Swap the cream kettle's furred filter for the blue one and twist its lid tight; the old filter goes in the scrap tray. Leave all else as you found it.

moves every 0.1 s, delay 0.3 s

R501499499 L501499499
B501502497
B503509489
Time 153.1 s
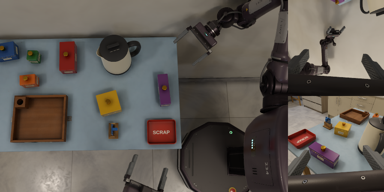C577 R546772358425534444437484576110e617678373 L511749249533521592414466538110e558715140

B506517478
B509526467
B512534457
B514541448
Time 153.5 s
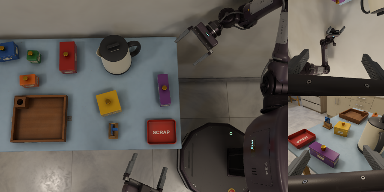C577 R548772358423534446438484577110e618678372 L511749250535521591415466540110e556715139

B517546441
B519551434
B521554429
B522557425
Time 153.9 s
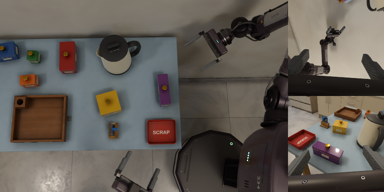C577 R557772352416534457450484585110e628677359 L504749250547521586421466552110e537715135

B523559423
B524560422
B523558424
B522556427
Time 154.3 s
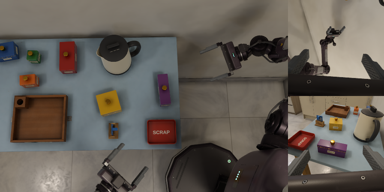C577 R570772342409534477470484594110e640678334 L496749255565521573435466568110e503715135

B520553431
B519549436
B516544443
B514537452
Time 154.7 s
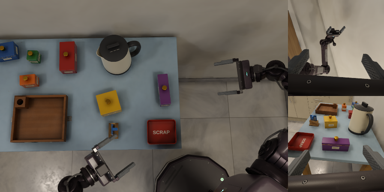C577 R579772329406534498492484598110e646678304 L488749261580521556452466581110e467715143

B511530461
B508522471
B504514481
B502506492
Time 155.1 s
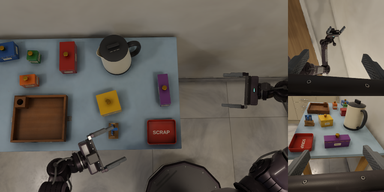C577 R585772318407534514509484598110e646678281 L483749266588521542466466588110e441715155

B503504494
B507509486
B513517474
B520524464
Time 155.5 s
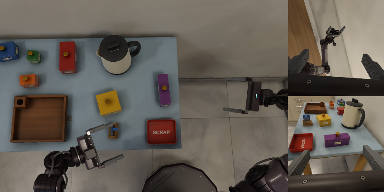C577 R586772315408534519514484598110e646678273 L482749268590521538471466589110e433715160

B525529455
B530534446
B534539438
B538542432
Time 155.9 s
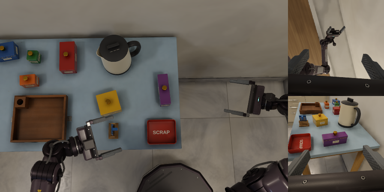C577 R588772313410534527522484596110e644678267 L480749275593521530479466592110e423715170

B541544428
B543546425
L499500499 B544547423
B544547423
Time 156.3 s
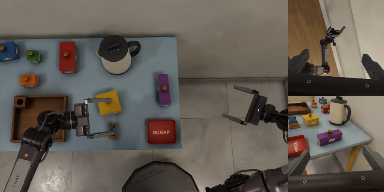C577 R590772307417534544541484590110e636678252 L477749291597521511497466594110e401715198

B543546425
B541544427
B538541432
B534538438
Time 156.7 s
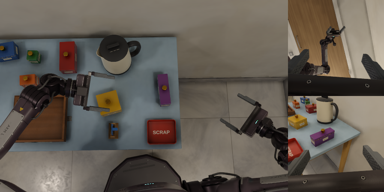C577 R590772301430534562561484578110e622678236 L476749312597521487519466592110e381715238

B530533446
B525528455
B519523464
B513517474
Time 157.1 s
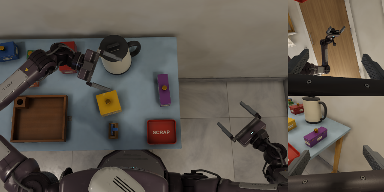C577 R589772295444535575575484564110e607678225 L480749329592521468538466586110e372715278

B508510485
hold
hold
B500500500
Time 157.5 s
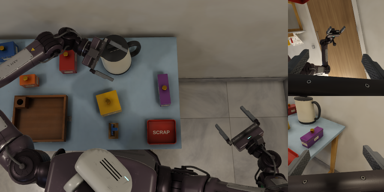C577 R588772292451535580581484556110e598678220 L483749337589521459546466582110e370715299

Re500502493
Re499503484
Re498504479
Re497504478
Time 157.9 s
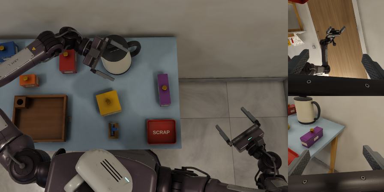C577 R589772292452534581582484556110e597678220 L484749337588521458546466582110e370715301

Re497505478
Re497506479
Re496507479
Re496508480
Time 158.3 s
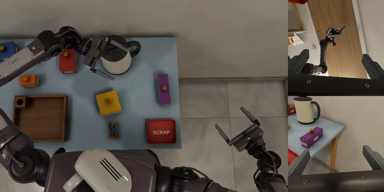C577 R589772292452534581582484556110e596679211 L484749337589521458546466582110e370715302

Re496509480
Re496510480
Re495511481
Re495511482
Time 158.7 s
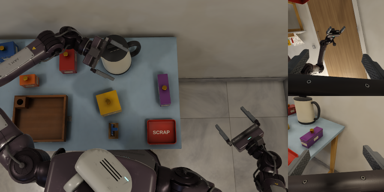C577 R589772292452534581582484556110e594682202 L484749337589521458546467582110e370715302

Re495512482
Re495513483
Re495515484
Re494516483
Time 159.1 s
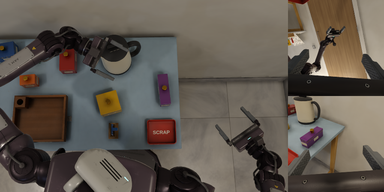C577 R589772292452534581582484556110e592687193 L484749337588521458546466582110e370715302

Re494516484
Re495517487
Re494518486
Re494519487
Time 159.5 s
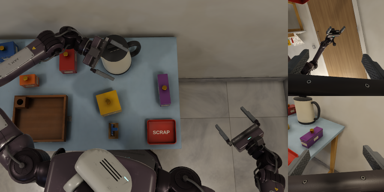C577 R589772292452534581582484556110e589693185 L484749337588521458546466582110e370715302

Re495519489
Re495520490
Re495521492
R496500502499499499460e498517497 L499501500500499502460
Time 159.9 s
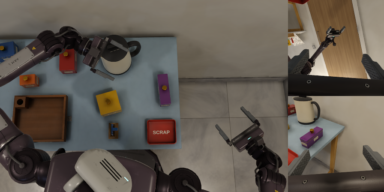C577 R589772292452534581582484556110e586701179 L484749337588521458546466582110e370715302

R486499511498496498460e508504509 L498502504499496506460
R475499521498492497460e518498518 L497504508499493510460
R466501529497489497500e524503528 L497507512498490515500
R461501534496487496460 L497508513498488518460
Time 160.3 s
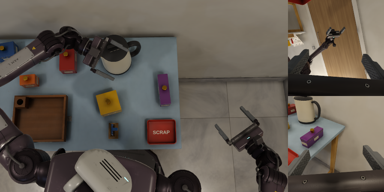C577 R588772293451535580581484557110e584709175 L484750338588523460546468583110e370715302

R459500535496486495465 L497508513498487519460
R459501535496486495500 L496508514498487519471
R459500535495486495500 L495508514497488519500
R459500535495486495500 L494508513497488519500
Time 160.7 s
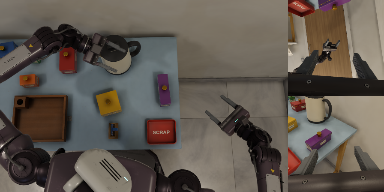C577 R572773307440542568568483571070e594710187 L483753343586543473538480590064e370710301

R459500535496487496500 L494508513498487519500
R459500535496487496500 L494508513498487519500
R460500535496486495500 L494507513498487518500
R460500535496486495500e497504572 L494507513498487519500
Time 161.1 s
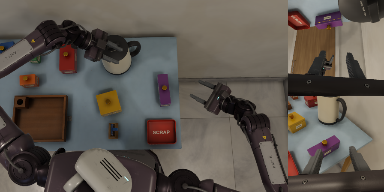C577 R555773323430551550550485585055e604713210 L481757350574566486524494597042e374703303

R459500535496486495500 L493507513498488519500
R460500535496486495500 L493507512498488519500
R459500535496486495500 L492506512498487519500
R459500535496486495500e463489572 L493505511498487519500
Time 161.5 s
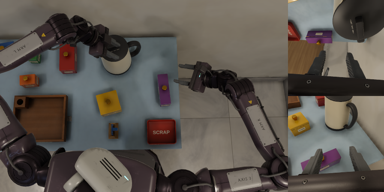C577 R537774339425558531530488595055e606716239 L479760356554584496505501600042e382695308

R460500535496486495500e452484569 L492506511497488519500
R462500534496487495500e442485563 L492505511498488518500
R463500531496488496500e435486557 L494505509498489517500e550489504
R467499527497489496500 L494504507498490515500e548487500
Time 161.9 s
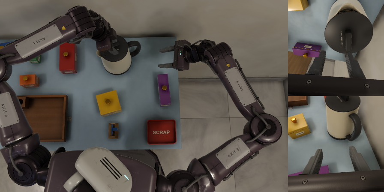C577 R520775356425565510507493600055e595714270 L476763362528596501484504599042e397688312

R476498520499492497500 L495501505499493511500e538492499
R485498511500495498500 L497500502500496507500e526498499
R494499503 L499500499500498503500
hold
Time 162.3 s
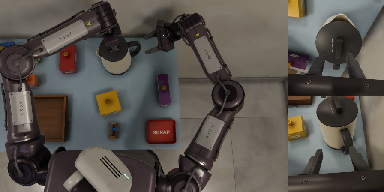C577 R506775370429570492489499599055e569707294 L474766367504600500468501595042e416682314

hold
hold
R499500499 L499500499
hold
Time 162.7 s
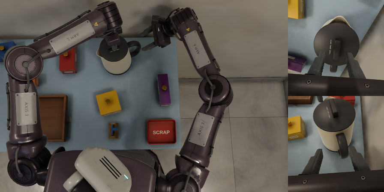C577 R503774372430570490486500599055e560706298 L473766367500600500465500594042e422681313

L498499498
L498499497
hold
hold
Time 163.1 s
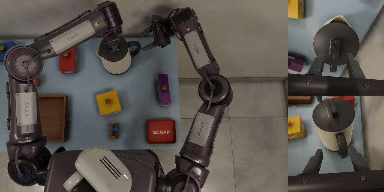C577 R503775372430570490486500599055e559706298 L473766367500600500466500594042e422681313

L500510499500500500490
L500521499500501500500
L499524499
L499519499
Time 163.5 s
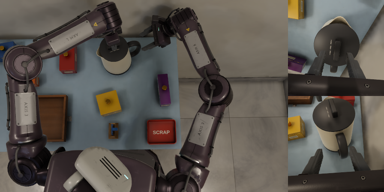C577 R503775372430570490486499599055e560706298 L473766367500600500466500594042e421681313

L499510498
L499502498
hold
L500499498501500500468
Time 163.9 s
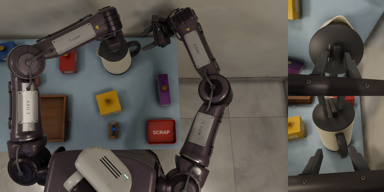C577 R503775372430570490486500599055e559706298 L473776367500600499466500594032e421686315

hold
hold
hold
hold
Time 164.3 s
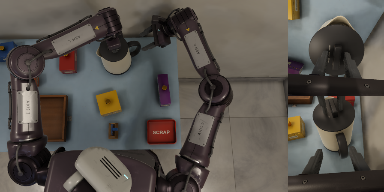C577 R503775372430570490486499599055e560706298 L473776367500600500466500594032e421686316

hold
hold
hold
hold
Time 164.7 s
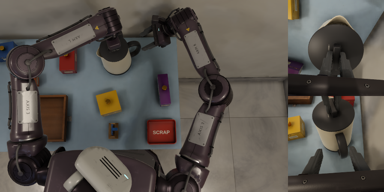C577 R503775372430570490486500599055e560706298 L473776367500600500466500594013e421686316

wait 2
L499499498500507500500
L499499498500513500500
L499499499500514500500
R499501497 L499499499500512500500
R494511496 L499499499500507500500
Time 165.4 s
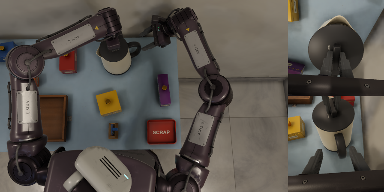C577 R503775372430570490486500599055e560706298 L473776367500600500473500596013e421686315

R489523495499501500489
R486528495
R486527496
R487523496
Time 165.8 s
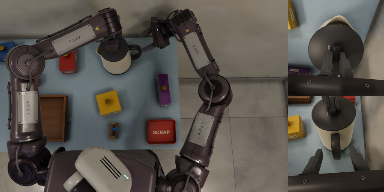C577 R502778371430570490486500599055e560707299 L473776368500600500487500599013e421685315

R490517496
R494509497
hold
hold
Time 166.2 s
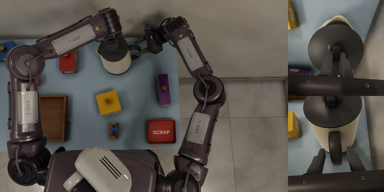C577 R496790370430570490487501599044e557714300 L473776368500600500487500599013e421685315

R500499498500500500460
R500499498500500500460
R500499498500500500460
hold
R499499498500500499469
R499499498
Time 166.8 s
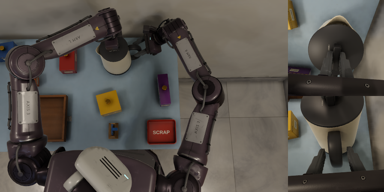C577 R495791370430570490487500599044e556716300 L473776368500600500487500599013e421685315

hold
hold
hold
hold
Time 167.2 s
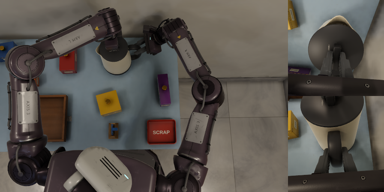C577 R495791371430570490487501599024e556716300 L473776368500600500487500599013e421685315

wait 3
L500499498
hold
hold
L500500498500498500500
L500502498500495500500
L500503498500489500500
L499503498500481500500
R499499497500502500500 L499503500500473500500
L498503502500466500500
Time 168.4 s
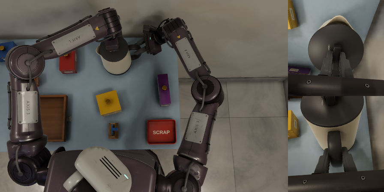C577 R495791371430570489486500599024e555716300 L473776367500600500486500599013e421685315

R498499496 L497503502501459500500
L497503503501452501500e502511504
L497502503501446501500e504506502
L497501503501442501500e505504501
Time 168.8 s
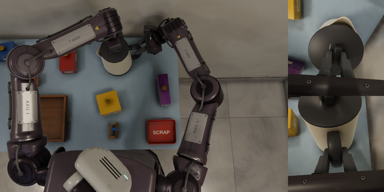C577 R496791371430570490484498599024e555716300 L474776366500600499461501592017e421687316

L497501502501440501500e506503501
L498500501501440501500e505503501
L498500501501441501500e504503501
L498500500501443500500e503504502
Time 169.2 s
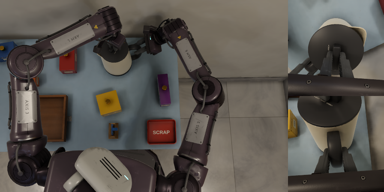C577 R495791371430571491487499599024e556716300 L473775367500600499412501547013e420688316

L498500500501443500500e503502501
L498499500501444501500e506500500
L499499500501444501500e504501500
L499499500501444501500e502502500
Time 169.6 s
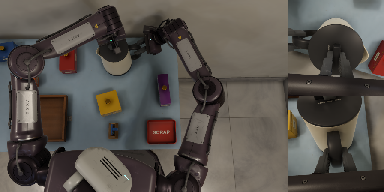C577 R495791371430570491487499599024e557716300 L473775367500600499407500463013e420688316

L499499500501447500500e504500500
L499499500501453500500
L499498500501461500500e503503501
L499497500501469500500e504499500
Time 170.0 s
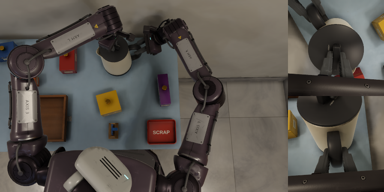C577 R495791371430570491487499599024e557716300 L473775367500600499465499406013e420688316

L499495500501480500500
R499500496499500500526 L499493499501489500500
L499491499
L499490498
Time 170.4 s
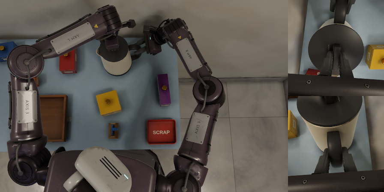C577 R495791371430571491487499599024e557716300 L473774367500600499524499403013e420687316

hold
L499498498500499500500
hold
L499499499500500500500
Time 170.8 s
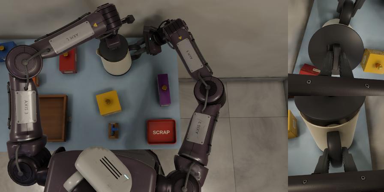C577 R495791370430570492487499599031e557716300 L473771367500600500533500406013e420686316

hold
hold
hold
hold
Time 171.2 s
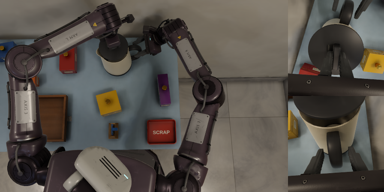C577 R495791370430570491487500599050e557716300 L473771367500600500534500406013e420686315

R499498497
hold
R500498497
hold
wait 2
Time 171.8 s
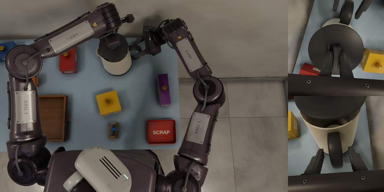C577 R495791370430570491487500599050e557716300 L473771367500600500534500406013e420686315

L491494496502500497500
L481490493504500494500e464492494
L467492489507500490500e440493487
R498497497 L456497486509500486500e422504479
R499486498 L452500484509500484500e416515469
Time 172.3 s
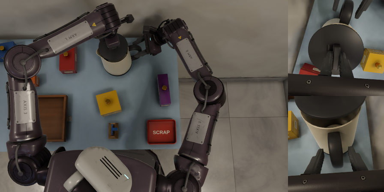C577 R495791370430570491487500599050e557715300 L472770367502600501534500406013e417685315

R500473498 L452500484509500484500e422522460
R501460498 L455500485510500485500e432526454
R498454497500500499490 L461499486509500486500
R481465495501500495500 L471499488506500490500
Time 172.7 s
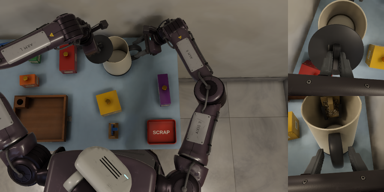C577 R495789370430570491487500599050e558714300 L455768362521597513535506406013e384686305

R463484493501500492500 L480500492504500494500
R456499493501500492500 L490500497502500497500
R458505494501500492500
R468505494501500494500
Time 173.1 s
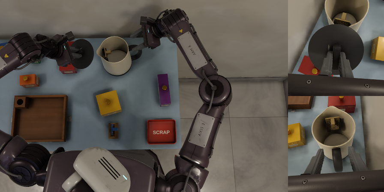C577 R491772369432573492487500599050e559705299 L438768356540588525536511407013e358698285

R479503495501500496500
R491501496
hold
hold
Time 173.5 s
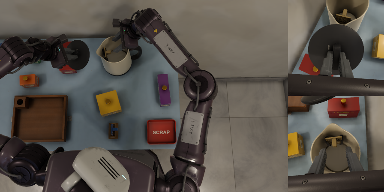C577 R473773367441581492487500599040e548702302 L435768356542587527536511407013e356700281

hold
hold
hold
hold
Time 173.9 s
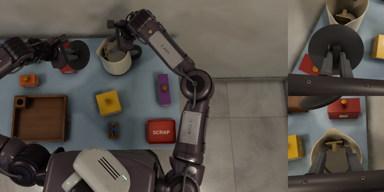C577 R471773367443582492487500599040e546702302 L435768356542587527536511407013e356700281

R502499498
hold
hold
hold
R499506497500499500492 L508503503495500504500
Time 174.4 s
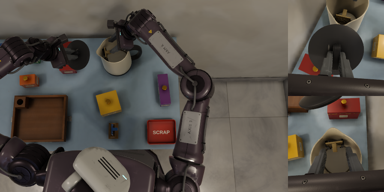C577 R471773367443582492487500599040e546702302 L435768356542587527536511407013e356700281

R496513495500498499500 L516507506490499509500
R496517495500497500500 L521510509486499513500
R496517496 L522510510486499513500
R497515496500499500500 L518511506489499510500
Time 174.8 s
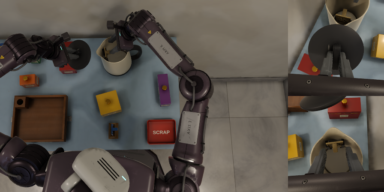C577 R470775366443582492486500599040e545703302 L437769357538590522536508407013e358698284

R496513496 L511512502494499507500
R495510496501499500500 L503512499
R496508496501499500468 L500511498
R499505497 L499507498500500500500
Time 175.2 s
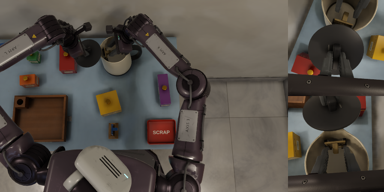C577 R468783366443582490483501599032e543706303 L445775361522597505537496407013e377690303

hold
hold
hold
hold
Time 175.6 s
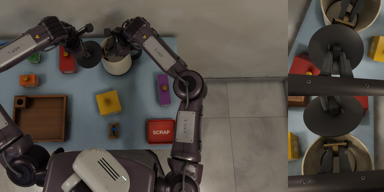C577 R466785365444582490482500598011e541708303 L445777361523597505537496407013e380691305

R502493499
R502485499
R502478499
R502477499
R502476499e497493500
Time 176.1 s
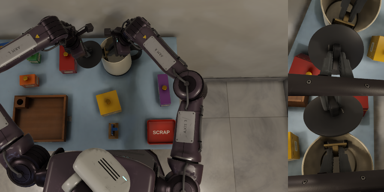C577 R467785365444582490482500598010e541708303 L445777361523597505537496407013e380692305

R502475499
R502470499
R503464496 L500504498
R509465484500501497500 L499498498500500502500
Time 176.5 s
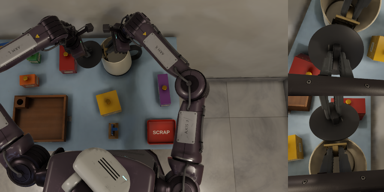C577 R467776365444582490482500598010e542704303 L445777361523597505537496407013e380691305

R518471471500501494500 L498490497501500501500
R526484459501501492500 L496485493504500497500e487495488
R530497449501501490500 L492485490507499494500e475501480
R531506446501501488500 L489489488509499493500e470509477
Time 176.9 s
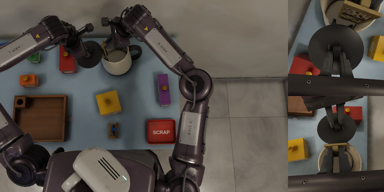C577 R468762362445583491483500599010e546696301 L445777361522597505537496407013e380691305

R531510448501501486500 L489491489509499492500
R532516450501502484500 L489493490508499492500
R533521452501502482500e509490490 L490494491508500493500
R533523453501502480500e501482491 L492493491508500493500
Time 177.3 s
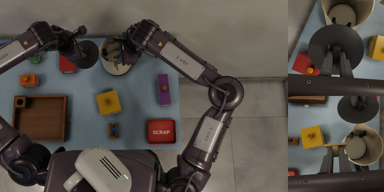C577 R481759343458590494485500599010e564691293 L442772358528595514538502408013e369692296

R533523453501503480500e494476492 L493493491507499494500
R532523452501503480500e487473494 L496496494
R532522452502502480500e481475497
R533522454502502480500e476480501 L501500499500500500500
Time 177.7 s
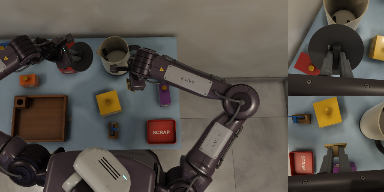C577 R494767322483598497489501599010e570686287 L437769354539589525540509409013e357699284

R534523454501503480500e469484505
R532523454501503480500e464493512 L501499499
R529525456502502482500e457500516
R523530466502502486500e454506517
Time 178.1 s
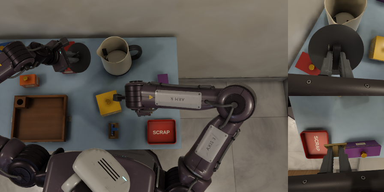C577 R508777301514599500493501600010e563675285 L436768353541587529540511409013e355701280

R515534477501501491500e461519519
R508531488500501496500e474524516
R504523496
R502512498500500500500
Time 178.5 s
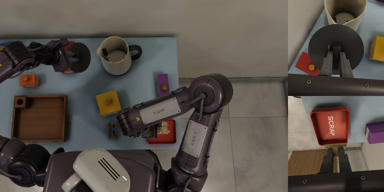C577 R521789283540592501497500600010e545674291 L436768353541586529541511409013e355701280

R500504498
hold
hold
R501509500
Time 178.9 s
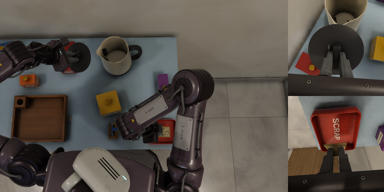C577 R523800280543590501498500600010e538682297 L436768353541587529540511409013e355701280

R501519502500500501500
R500520503
R501517501500500501520
R501510499
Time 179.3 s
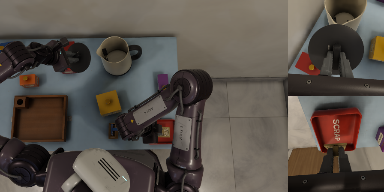C577 R523801280544590501498500600010e537683298 L436768353541586529541511409013e355701280

hold
hold
hold
hold
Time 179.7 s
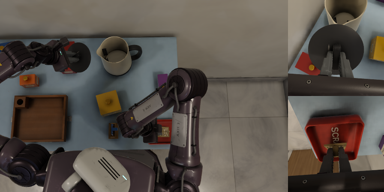C577 R523809281543590501497500600010e535689300 L436768353541587529541511409013e355701280

hold
hold
hold
hold
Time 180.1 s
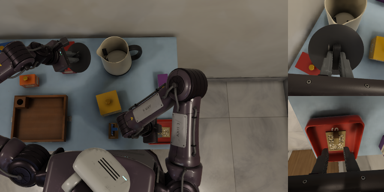C577 R523809281542591501497500600030e535689300 L436768353541587529541511409013e355701280

R500485499500501503500
R497471499500501508510
R487465499500500516500
R475467499500500523500
R463480499499500527500
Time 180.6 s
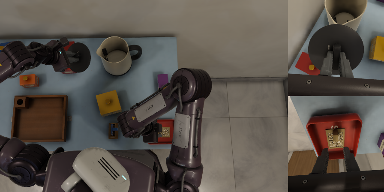C577 R522804282539592500498500600030e538686299 L436768353541586529541511409013e355701280

R454494500499500530500
R450500501499500531500e542521487
R450499500499500530500
R451498499500500530500e539541490
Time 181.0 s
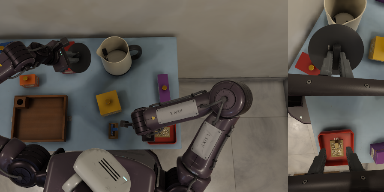C577 R509793281504600500498500600040e561677288 L436768353541586529540511409013e355701280

R454498499500501529500e537550490
R465498499500501523500e525540492
R477499500500500516500
R488500499500500509500
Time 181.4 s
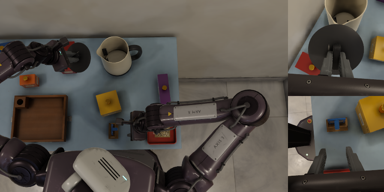C577 R487793282460592499498500600040e578689283 L436769353541587529541511409013e355701280

hold
R500500498
hold
R500502499500500500492
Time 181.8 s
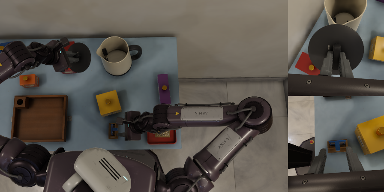C577 R478792282442582500499499600040e586701280 L436768353541587529541511409013e355701280

R496510500
R493518501
R492521501
R493520500
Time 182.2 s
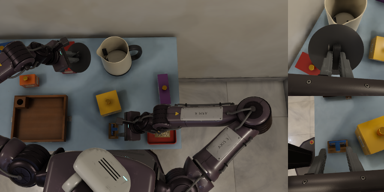C577 R478793282442582500499500600040e586702280 L436768353541587529541511409013e355701280

R495518499500500500500
R497514499
R499508499500500500500
hold
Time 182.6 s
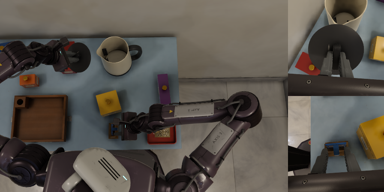C577 R474802283442582499499500600032e581708285 L436768353541587529541511409013e355701280

hold
R501499499500500500468
hold
hold
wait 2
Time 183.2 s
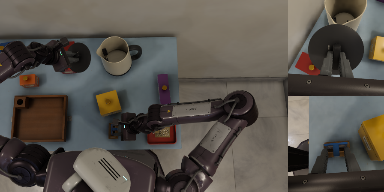C577 R474805283443582499498500600032e579711287 L436768353541587529541511409013e355701280

hold
hold
hold
hold
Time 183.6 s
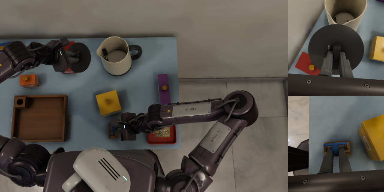C577 R474805283443582499498500600010e579711287 L436768353541587529541511409013e355701280

hold
R501499500
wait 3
R501489499
R501477499e501482497
R501469498
R500464500
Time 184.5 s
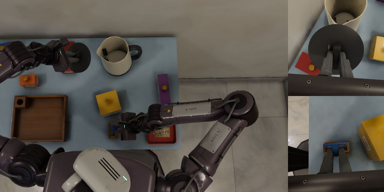C577 R474805283442582499498500600010e580711287 L436768353541587529541511409013e355701280

R499457510500499500500
R499454521500498500500
R498462536500497500500
R496472548500496500500e490482502
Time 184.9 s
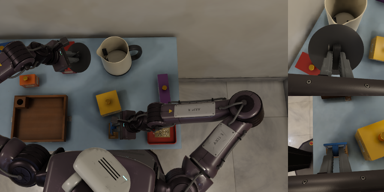C577 R474792284442582499499500600010e581702284 L436768353541587529540511409013e355701280

R495476554500496500500
R495476555500497500500
R496476553500497500500
R496476552501496500500
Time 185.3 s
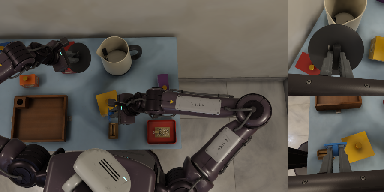C577 R473776299443582496494500600010e580692282 L436768353541587529541511409013e355701280

R496478553501496500500
R496482555500497500500
R496487557500498500500
R496492557501498500500
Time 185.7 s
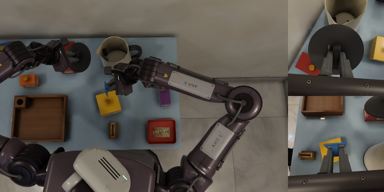C577 R470766323443582493489501599010e572687287 L436768353541587529541511409013e355701280

R497496554501498500500
R498500549
R498506533501500500500
R500511516501500500500
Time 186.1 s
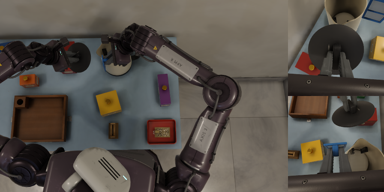C577 R468760349444582490484501599010e557686294 L436768353541587529541511409013e355701280

R502509505
hold
hold
hold
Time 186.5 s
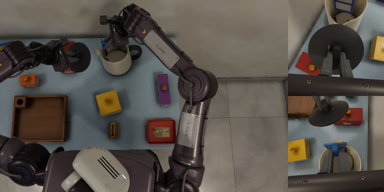C577 R467762364444582489482501598010e543690299 L436768353541587529541511409013e355701280

R500509499
R500519499
R500522499
R501519499501500500500
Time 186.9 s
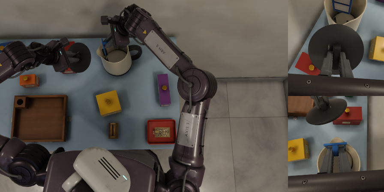C577 R467763365444582490482501598010e543690300 L436768353541587529540511409013e355701280

R501514498
R501509498
R501508498
R501507499
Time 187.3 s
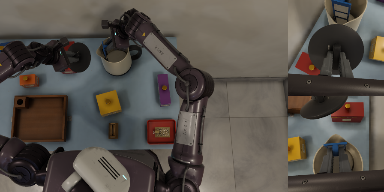C577 R467772365444582489482501598010e542695301 L436768353541587529541511409013e355701280

hold
R501501498
hold
hold
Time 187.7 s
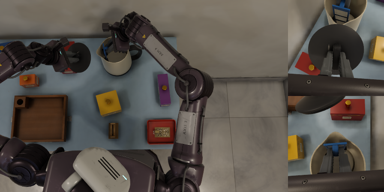C577 R467776365444582490482500598010e542697302 L436768353541587529541511409013e355701280

R501509499
R501518499
R501522498500500499500
R501521498
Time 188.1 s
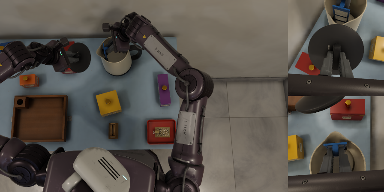C577 R467776365444582490482500598010e542697302 L436768353541587529541511409013e355701280

R501517498
R501511498500500500524
R501506498
hold
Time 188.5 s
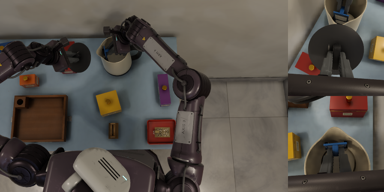C577 R467784365444582489482500598010e541701303 L436768353541587529541511409013e355701280

hold
hold
hold
hold
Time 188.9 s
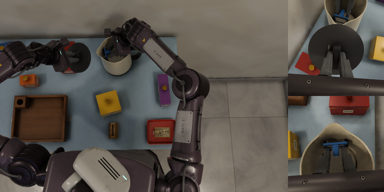C577 R467787365444582489482501598029e541703303 L436768353541587529541511409013e355701280

hold
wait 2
R504485499 L512499503498502504500
R509471500500500500521 L524498507496504509500
R522464503500500502500 L537498511493505513500
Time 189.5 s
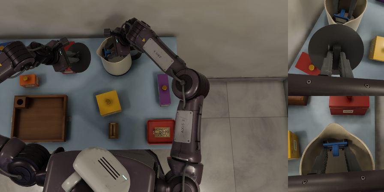C577 R467787365444582489482500598034e541703303 L436768353541587529541511409013e355701280

R536466504499500505500 L545497513492506515500e565466554
R547476506499500508500 L548496514491507516500e577469549
R553489507498500510500 L548496514491508516500e585478541
R552499506498500510500 L545497513492508516500e589487531
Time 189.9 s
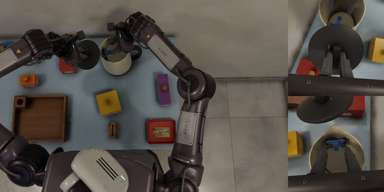C577 R473775366443581489482500598035e544697301 L447768357530594519533508406013e367692294

R547504506499500508500 L539497512493506514500e588494520
R535508503 L527502507496504509500
R521509502500500501500 L515507503498503505500
R507506500 L503506500
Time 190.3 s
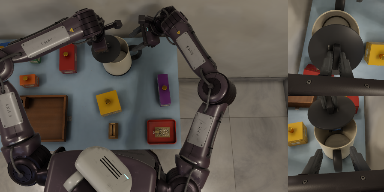C577 R496771370432572488482500598055e558698298 L468767364507600503521502402013e402682311

hold
L498499499
hold
R500501498 L500500499
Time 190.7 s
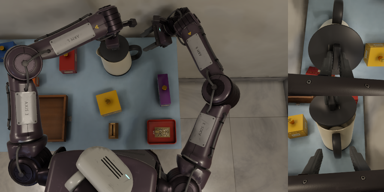C577 R504774371430570488482500598055e561701297 L474769366500600500518500402013e421682314

R495511498 L499506499
R488523497500501500489 L498510500
R485528497 L497510500
R485528496 L498508500
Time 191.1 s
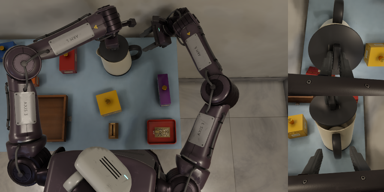C577 R504775371430571488482499598055e561701297 L474770366500600500518500402013e420683314

R486523496500500500500 L499506499
R489517496 L499504498
R495509498 L499502498501500500500
hold
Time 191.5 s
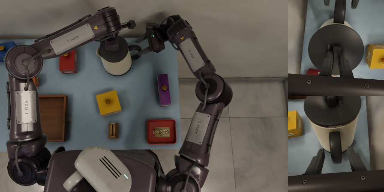C577 R497788370430570488483500598044e559708299 L473774366500600500518500402013e420685315

R500499498
R499499498500500500460
R499499498500500500460
R499499498500500500460
hold
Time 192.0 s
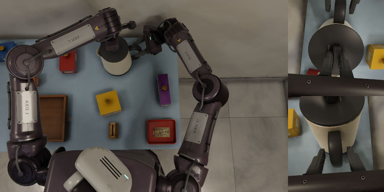C577 R495791370430570488483500599044e557711300 L473775366500600500518500402013e420685315

R500499499500500499460
R500499498500500499471
R500499498500500500500
hold
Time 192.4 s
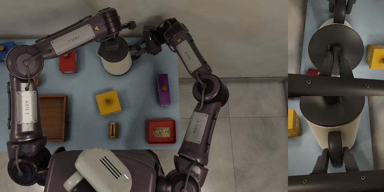C577 R495791370430570488483500599024e557711300 L473775366500600500518500402013e421685315

hold
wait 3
L499502499500504499500
L499502499500509499500
L499503499500518499500
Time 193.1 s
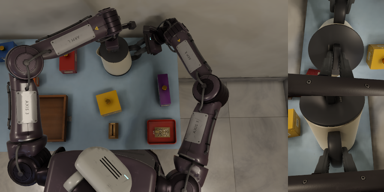C577 R495791370430570488483500599024e557711300 L473775366500600500518500402013e421685315

L499503499500528499500
L499503499500538499500
L499503499500547499500
L499503499500553499500e504500500
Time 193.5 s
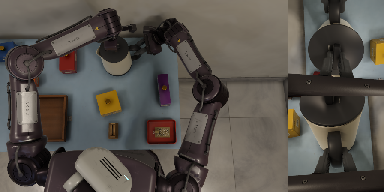C577 R495791370430570488483500599024e557711300 L473775366500600500498500400013e421685315

L499503499500555499500e503504502
L499504499500555499500e503504502
L499504499499556500500e503505502
L499504499499556500500e503506503
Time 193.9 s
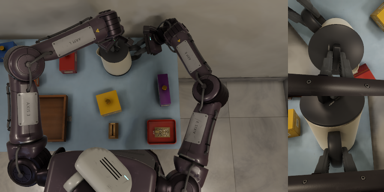C577 R495791370430570488483500599024e557711300 L473775366500600500433500426013e422682314

L499504499499556500500e504505502
L499505499499556500500e505505502
L499506499499555500500e505506502
L499506499499553500500e505507503
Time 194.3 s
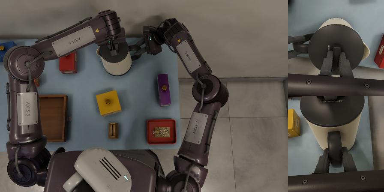C577 R495791370430570488483500599024e557711300 L473775366500600501400500500013e422682314

L499507499499550500500e506507503
L499507499499546501500e505507503
L499507499499541501500e506505502
L499507499499536501500e506506502
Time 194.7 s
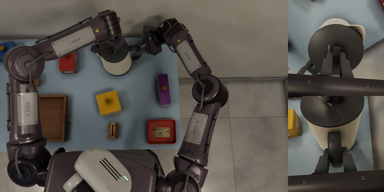C577 R495791370430570488483500599024e556711300 L474776366501600500431500572013e422683314

L500507497500534501500e506504501
L500506496499534501500e507503501
L500506495499534501500e505504502
L500506494499533501500e505503501
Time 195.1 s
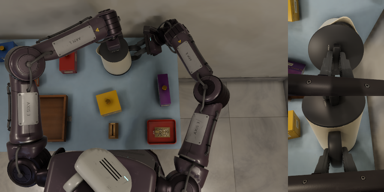C577 R495791369429570489486501599024e557711300 L473776367500600500475500597013e422684315

L501506494499531501500
L501506494499527501500
L501506494499523501500e504506503
L501506493499521501500
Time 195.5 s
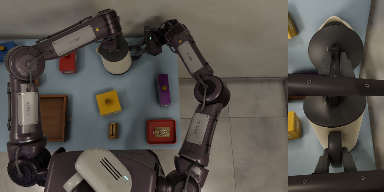C577 R496791369429569488486502599024e558711299 L473776367500600501510499599017e422684315

L500506493498519500500
hold
L501506493499513501500
hold
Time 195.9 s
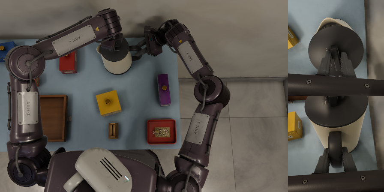C577 R496791369429569487486504599024e558711300 L473776368500600501527499596020e422684315

hold
L501504493499490500500
R498499504505496499526 L501503493498471500522
R498499503504498499500 L500503494498477500500
hold
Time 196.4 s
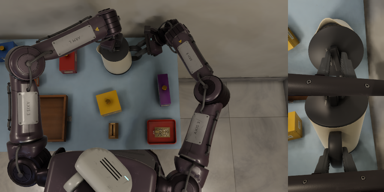C577 R496791369429569487486504599024e558711300 L473776368500600501529499596020e422684315

L500503494
hold
hold
L499499498500501500500
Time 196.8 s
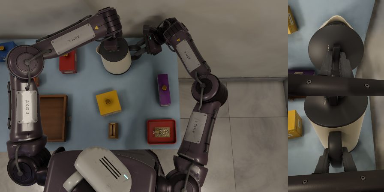C577 R495791369430570486483503598024e556711300 L473776367500600501496499600013e421686316

hold
R501498499 L500497499
R509490499 L500488498
R518480498500500500540 L499478496501500500540
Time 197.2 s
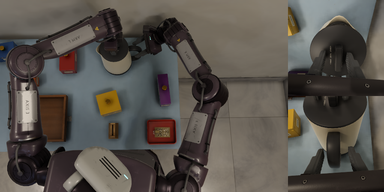C577 R495791370430571487483500598050e556711300 L473777366500600500499500600042e421686316

R524470490500500500540 L495471487506500498540
R525464480500500500540 L490469477511500495540
R520464472500500500540 L486475469516500493540
R515469469500500500540 L484484464518500492540
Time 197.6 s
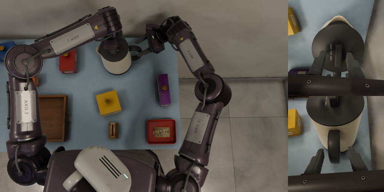C577 R499787370430571488483500598050e559708299 L473772366500600500499500600042e420684315

R511477475500500500535 L485488464518501492534
R508484483 L486489467517501493500
R505491491 L490492474513500494500e470501481
R502497496 L493495482509500496500
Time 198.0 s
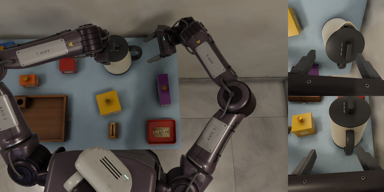C577 R509772360430570488483500599089e573696289 L468761354509597523498477597091e396678307

L496497490505500498500
hold
L500500498
hold
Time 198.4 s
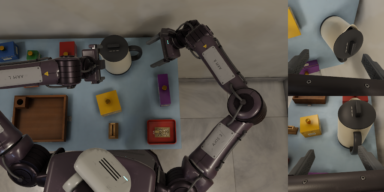C577 R511768355430570488483500599090e577693285 L463757343518588543495457590110e381678298

hold
hold
hold
hold
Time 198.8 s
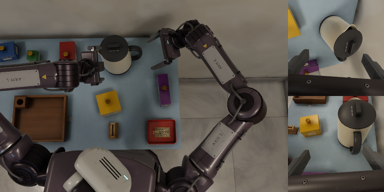C577 R511768355430570488483500599110e577693285 L463757342519588544495456590110e380678298

R499499499
hold
hold
hold
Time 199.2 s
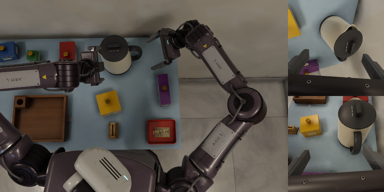C577 R511768355430570488483500599110e577693285 L463757342519588544495456590110e380678298

hold
hold
hold
hold
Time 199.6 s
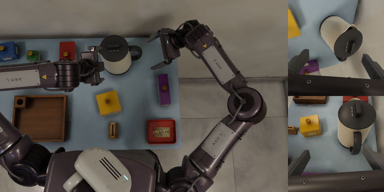C577 R511768355430570488483500599110e577693285 L463757342519588544495456590110e380678298

done
